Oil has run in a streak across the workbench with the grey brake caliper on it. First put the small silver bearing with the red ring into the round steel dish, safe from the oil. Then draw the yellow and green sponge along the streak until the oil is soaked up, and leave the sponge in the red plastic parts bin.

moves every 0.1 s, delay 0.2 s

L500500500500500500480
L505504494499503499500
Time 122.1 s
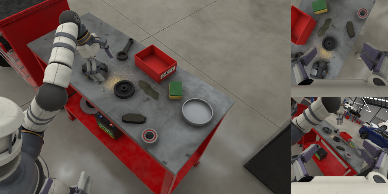C553 R444645292511516598591459496120e408661181 L456654404541591492472504404120e426624345

L514510485497507497500
L524518474495512495500
L530523467494516494500
L534526462494518493500
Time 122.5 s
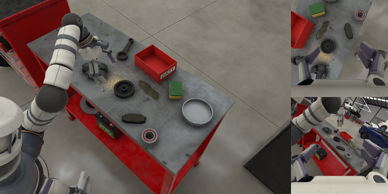C553 R444645292511516598591459496120e408661181 L463659398543589484462502407100e427625343

L535526461493519492500e510511489
L536527460493519492500e512513491
L535527461492519492500e510511495
L536529460493519492500e505506498
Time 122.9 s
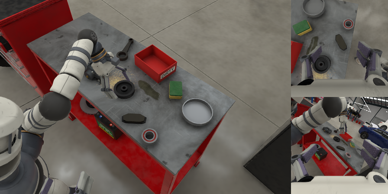C553 R444645292511516598591459496120e408661181 L475668385545583468443499418100e431629339

L535530460493518492500e502501502
L534532461494516493500e503502503
L532535464494514494500e505503505
L527533469496511495500e508506505
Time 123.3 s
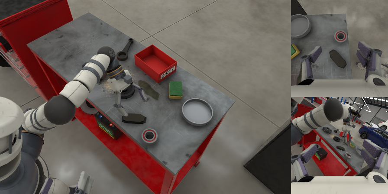C553 R444645292511516598591459496120e408661181 L488680369543575450425499434100e432631338

L522527475497507496500
L514519484498504498500
hold
hold
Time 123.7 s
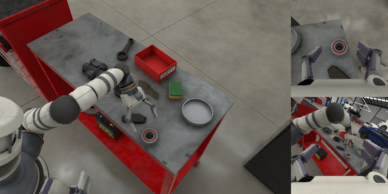C553 R444645292511516598591459496120e408661181 L497691359540571442418500443100e436634339

hold
L500500500
L501503499
L502512496
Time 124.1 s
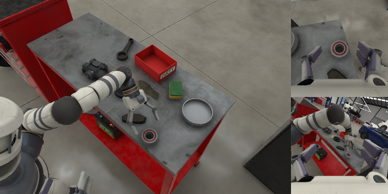C553 R444645292511516598591459496120e408661181 L498691359540571442418500443100e436634340

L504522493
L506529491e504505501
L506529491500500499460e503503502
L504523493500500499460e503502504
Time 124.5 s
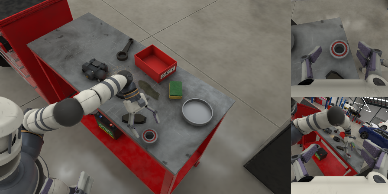C553 R444645292511516598591459496120e408661181 L499699356540571442418500443100e438636339

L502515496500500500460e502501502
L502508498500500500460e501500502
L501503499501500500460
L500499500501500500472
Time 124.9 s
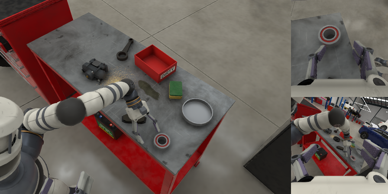C553 R444645292511516598591459496120e408661181 L500706354540570441417500444058e439637341

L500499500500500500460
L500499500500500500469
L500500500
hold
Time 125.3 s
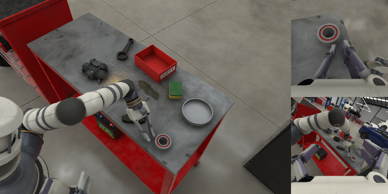C553 R444645292511516598591459496120e408661181 L500706354540571442417500444000e438637340

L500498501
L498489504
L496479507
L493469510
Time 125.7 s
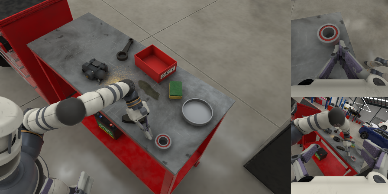C553 R444645292511516598591459496120e408661181 L500704355540571442417500444000e438636341

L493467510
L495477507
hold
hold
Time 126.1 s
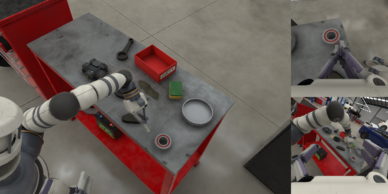C553 R444645292511516598591459496120e408661181 L498693358540571442418501443000e434631342

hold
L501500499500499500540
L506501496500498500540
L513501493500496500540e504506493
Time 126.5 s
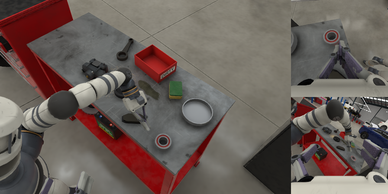C553 R444645292511516598591459496120e408661181 L498693358540571442418500443000e434631342

L518502491500495500540e505508492
L520502490500494500540e505508492
L520503489499494500540e504507493
L520502489500494500540
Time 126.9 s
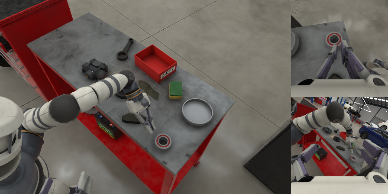C553 R444645292511516598591459496120e408661181 L504693355543571444421500439035e435633340

L519502490500495499540e501502497
L516501492500496499538e498498501
L510501496500497499500e498497503
hold
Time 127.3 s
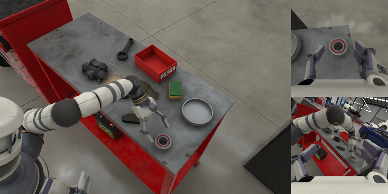C553 R444645292511516598591459496120e408661181 L512694351547571447426500433101e436634338

L500499500
hold
hold
L503509498e502500504
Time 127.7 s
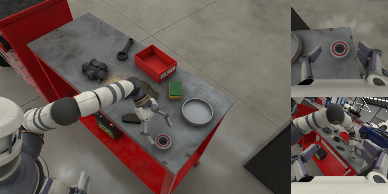C553 R444645292511516598591459496120e408661181 L512694351548571448426500432101e435634339

L505518495e503501507
L506524494e505504506
L505524494500500500460e506505505
L504517495500500500460e505504503
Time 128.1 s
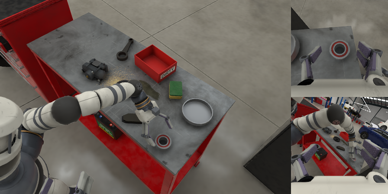C553 R444645292511516598591459496120e408661181 L514700349548571448426500433101e437635340

L503513496500500500460
hold
L501502499500500500460
L500500500500500500460
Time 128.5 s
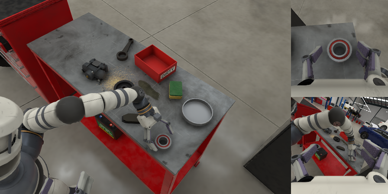C553 R444645292511516598591459496120e408661181 L515706348548571448426500433077e438636341

L500500500500500500490
L500500500500500500490
L499494501500500500490
L496485504
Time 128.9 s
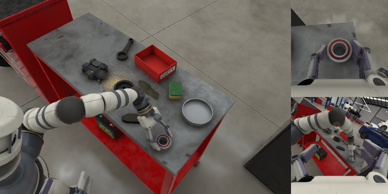C553 R444645292511516598591459496120e408661181 L515706348548571448426500433072e438636341

L493473507
L491464510
L492467509
L496480505
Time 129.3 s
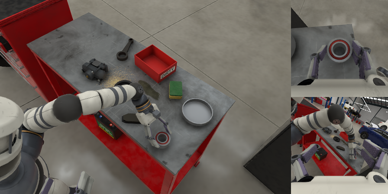C553 R444645292511516598591459496120e408661181 L513697350548571448426500433072e435632342

hold
hold
hold
L506499505500496500500
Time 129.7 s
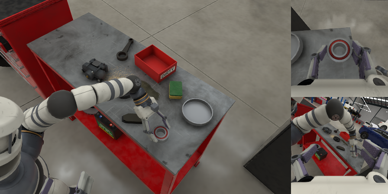C553 R444645292511516598591459496120e408661181 L512693351548571448426500433072e433630343

L513499511500492500500
L521499517500487500500e508508501
L526499520500485499500e510510501
L531500522500482499500
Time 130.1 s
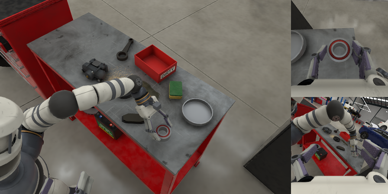C553 R444645292511516598591459496120e408661181 L516693355552571452433500426072e435632343

L533499524500480499500
L535500526500479499500
L535499527500479499500
L534499526500480499500
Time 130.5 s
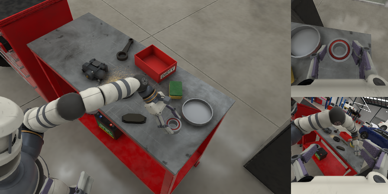C553 R444645292511516598591459496120e408661181 L531693365563571469456500410072e440637345

L534499527500479499500
L534499526500479499500
L534499527500480499500
L534500526500480499500
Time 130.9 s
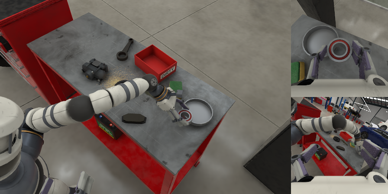C553 R444645292512516598591459496120e408661181 L542694374568571485478500402072e445645348

L532504524500482499500
L525512519501486498500
L517519514501491498500
L510519508500495498500
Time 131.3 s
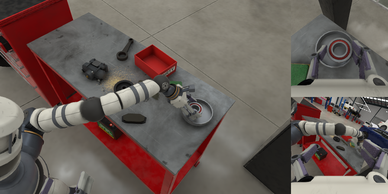C553 R444645292512516598591459496120e408661181 L554696383570572501502500400072e452657355

L505515504500498499516
hold
L500502500
hold
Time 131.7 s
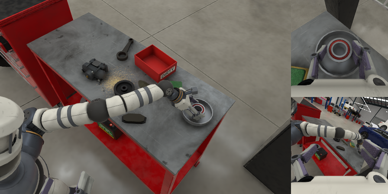C553 R444645293511516598591459496120e408661181 L557703385571571504506500400072e454662357

hold
hold
hold
hold
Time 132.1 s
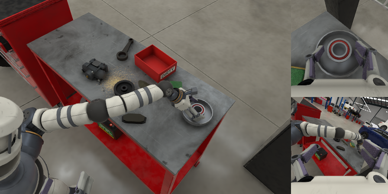C553 R444645292511516598591459496120e408661181 L557702385571570505506500400088e454662357

hold
L500490500
L499479501500500501532
L495466506500501501500
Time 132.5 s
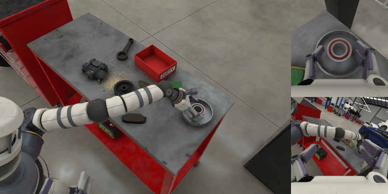C553 R444645292511516598591459496120e408661181 L557702385571571504506500400088e454662357

L489464514500502502500
L480473527500503503500
L471487539500504505500e493483515
L466498546500505506500e492486517
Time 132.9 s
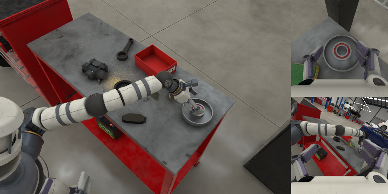C553 R444645292511516598591459496120e408661181 L553689390569572503504501400114e451656362

L465501547500506506500
L465502546500506506500
L467505544500505505500
L473507538500503504500
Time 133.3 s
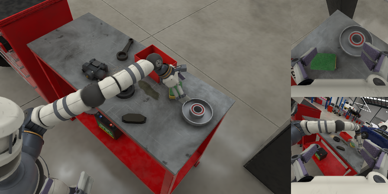C553 R444645292511516598591459496120e408661181 L540689408564577498496500400120e448651370

L480508529500502503500
L489505517
hold
hold
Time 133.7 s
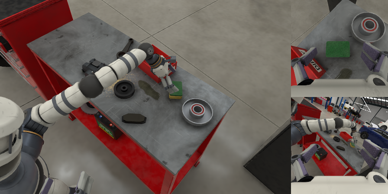C553 R444645292511516598591459496120e408661181 L531691420560580495492500400120e446650378

hold
hold
hold
L503511500
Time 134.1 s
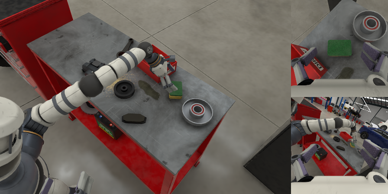C553 R444645292511516598591459496120e408661181 L531691420560580496493500400120e446650378

L507522499
L509531499
L510530499500500500465
L507525500
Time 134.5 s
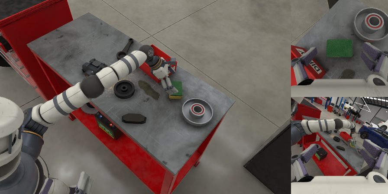C553 R444645292511516598591459496120e408661181 L533698420560580496493500400120e447654379

L505517500
L502508500
hold
hold
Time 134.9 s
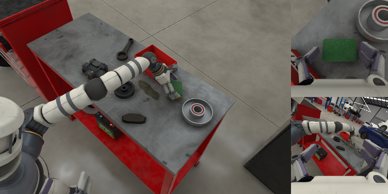C553 R444645292511516598591459496120e408661181 L535706420560580496493500400090e448658379

L501502500500500500494
hold
L500500500
L497491501
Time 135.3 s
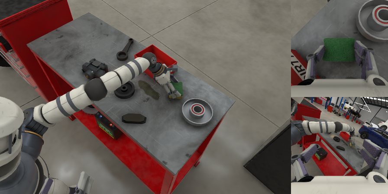C553 R444645292511516598591459496120e408661181 L535705420560580496493500400082e448658379

L494480501
L491469501e496486498
Re500500500 L490464500e495485498
L492476500
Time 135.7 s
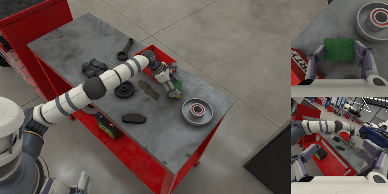C553 R444645292511516598591459496120e408661181 L533699420560580496493500400081e447654379

L497485500500500500500
hold
hold
hold
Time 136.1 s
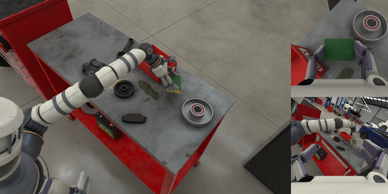C553 R444645292511516598591459496120e408661181 L531693420560580496493500400081e446652378

L494502493500496500500
L488505486500491500500
L481509476500486500500
L476512472500483500500
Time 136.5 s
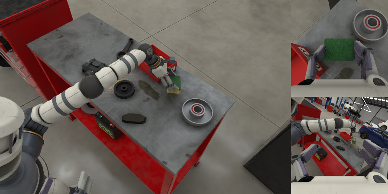C553 R444645293511516598591459496120e408661181 L530694418560580499498500400081e446648372

L475519472500483501500
L477523476500486501500e495496451
L482526483500492502500
L486524492500496501500
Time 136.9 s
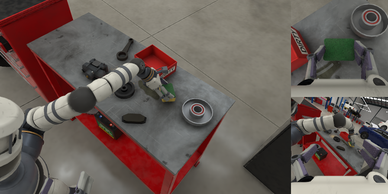C553 R444645292511516598591459496120e408661181 L521700408560579511519500402081e443641350

L488517503
L487508512500499501500
L485504518500498501500
L485502519500498501500
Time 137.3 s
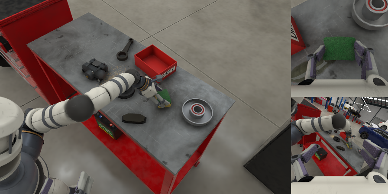C553 R444645292511516598591459496120e408661181 L515706407559579514523500403082e443641347

L485502519500498501500
L485502519500498501500
L485502519
L486502518500498501500
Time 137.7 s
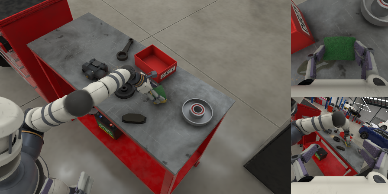C553 R444645292511516598591459496120e408661181 L509706415559579515525500403082e442639351

L487502516
L488502516500498501500e501501506
L488502515e501501506
L489502515e500500508
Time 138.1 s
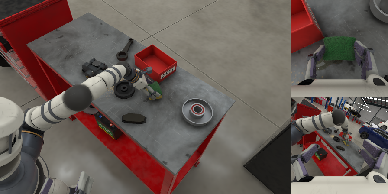C553 R444645292511516598591459496120e408661181 L505706420558580516527500404082e441637355

L489502515500499500500
L489502515500498500500
L489502514
L489502513500498501500
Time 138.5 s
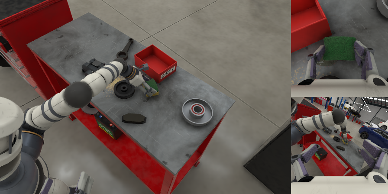C553 R444645292511516598591459496120e408661181 L500706426558579517529500404082e441637358

L490502513
L491502512
L491502512500499501500
L491502512
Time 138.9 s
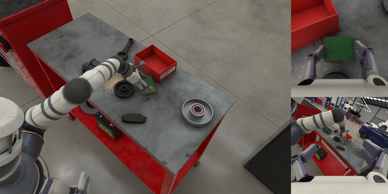C553 R444645292511516598591459496120e408661181 L497706430558580518530500405082e440636361

L491502512501498500500
L492501511
L492499510
L493494509500499501500
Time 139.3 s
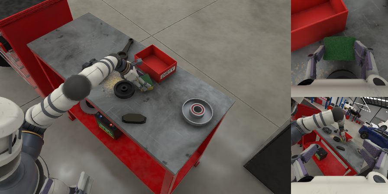C553 R444645292511516598591459496120e408661181 L494706433558579519532500405082e439635364

L496481506
L498468503
L500457501e493491493
L500453501e494492494
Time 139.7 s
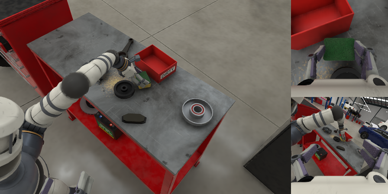C553 R444645293511516598591459496120e408661181 L492700436557580520533500405081e437633364

L502452502e494493497
L505455506500498500500
L513465518501495499500
L522480531501492498500
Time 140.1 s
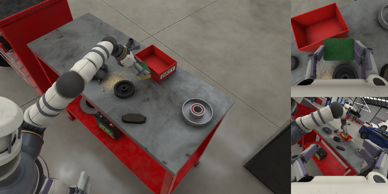C553 R444645292511516598591459496120e408661181 L492681437557580520533500406081e434630363

L529496541501490497500
L532505545502489497500
L532509545503489496500
L530509542503490496500
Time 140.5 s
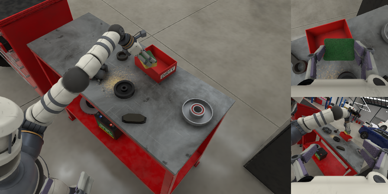C553 R444645292511516598591459496120e408661181 L502677450555579528545501411081e438638375

L525508536502492496500
L519506527501494497500
L511504515501496497500
L505502507
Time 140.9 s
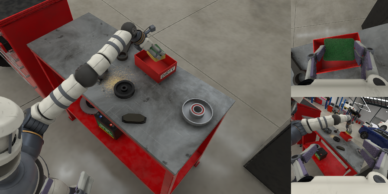C553 R444645292512516598591459496120e408661181 L512680465553577536555501417081e439651393

hold
L501500501
hold
L500506500
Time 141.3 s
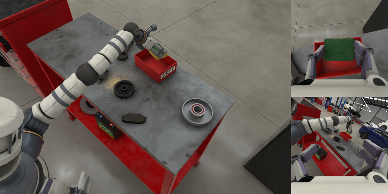C553 R444645292511516598591459496120e408661181 L513680466554576537556501417081e438653395

L500516500499500501500
L500528500499501502500
L500537500498501503500
L500541500498500503500
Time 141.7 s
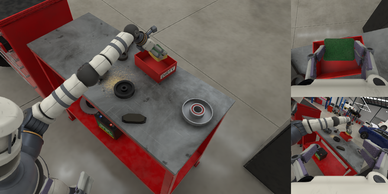C553 R444645292511516598591459496120e408661181 L513685466553576536556501417081e440654394

L500539500498500503500
L500532500498500502500e507516499
L499523499498500502500e505512499
L500513499499500501523
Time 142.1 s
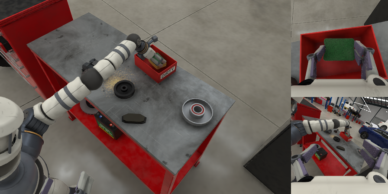C553 R444645292511516598591459496120e408661181 L513700466551579534555500417081e443659393

L500505499
hold
hold
hold
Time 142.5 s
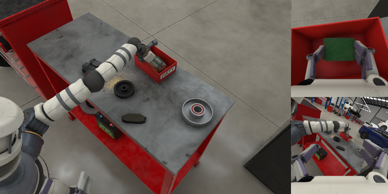C553 R444645292511516598591459496120e408661181 L512704466550580533555500417097e444661392

hold
hold
hold
L498489499
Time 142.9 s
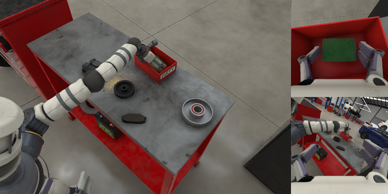C553 R444645292511516598591459496120e408661181 L512704466550580533555500417104e444661392

L496477498
L494462495
L492454494
L489447493
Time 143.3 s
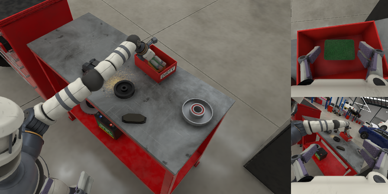C553 R444645292511516598591459496120e408661181 L511696465550580533555500417104e442657392

L488448493
L489457493
L492468495
L495482497
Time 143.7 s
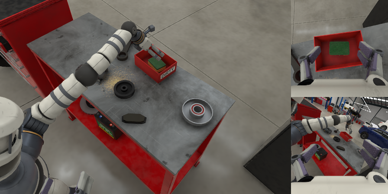C553 R444645292511516598591459496120e408661181 L507677462550580533555500417104e438648392

hold
hold
hold
hold
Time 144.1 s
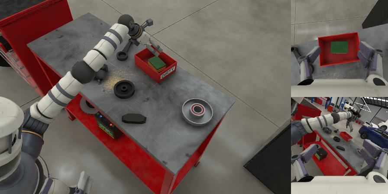C553 R444645292511516598591459496120e408661181 L506672461550580533555500417104e437647392

hold
hold
hold
hold
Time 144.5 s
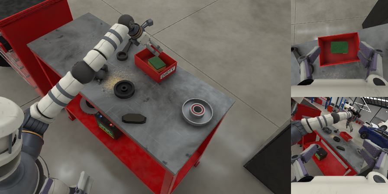C553 R444645292511516598591459496120e408661181 L506672461550580533555500417104e437647392

hold
hold
hold
hold
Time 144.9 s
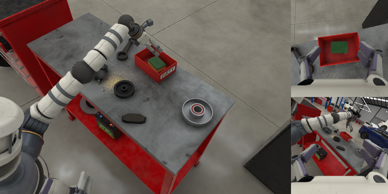C553 R444645292511516598591459496120e408661181 L506672461550580533555500417104e437647392

hold
hold
hold
hold
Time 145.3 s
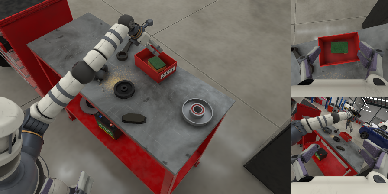C553 R444645292511516598591459496120e408661181 L506672461550580533555500417104e437647392

hold
hold
hold
hold
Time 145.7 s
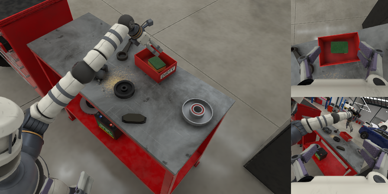C553 R444645292511516598591459496120e408661181 L506672461550580533555500417104e437647392

done
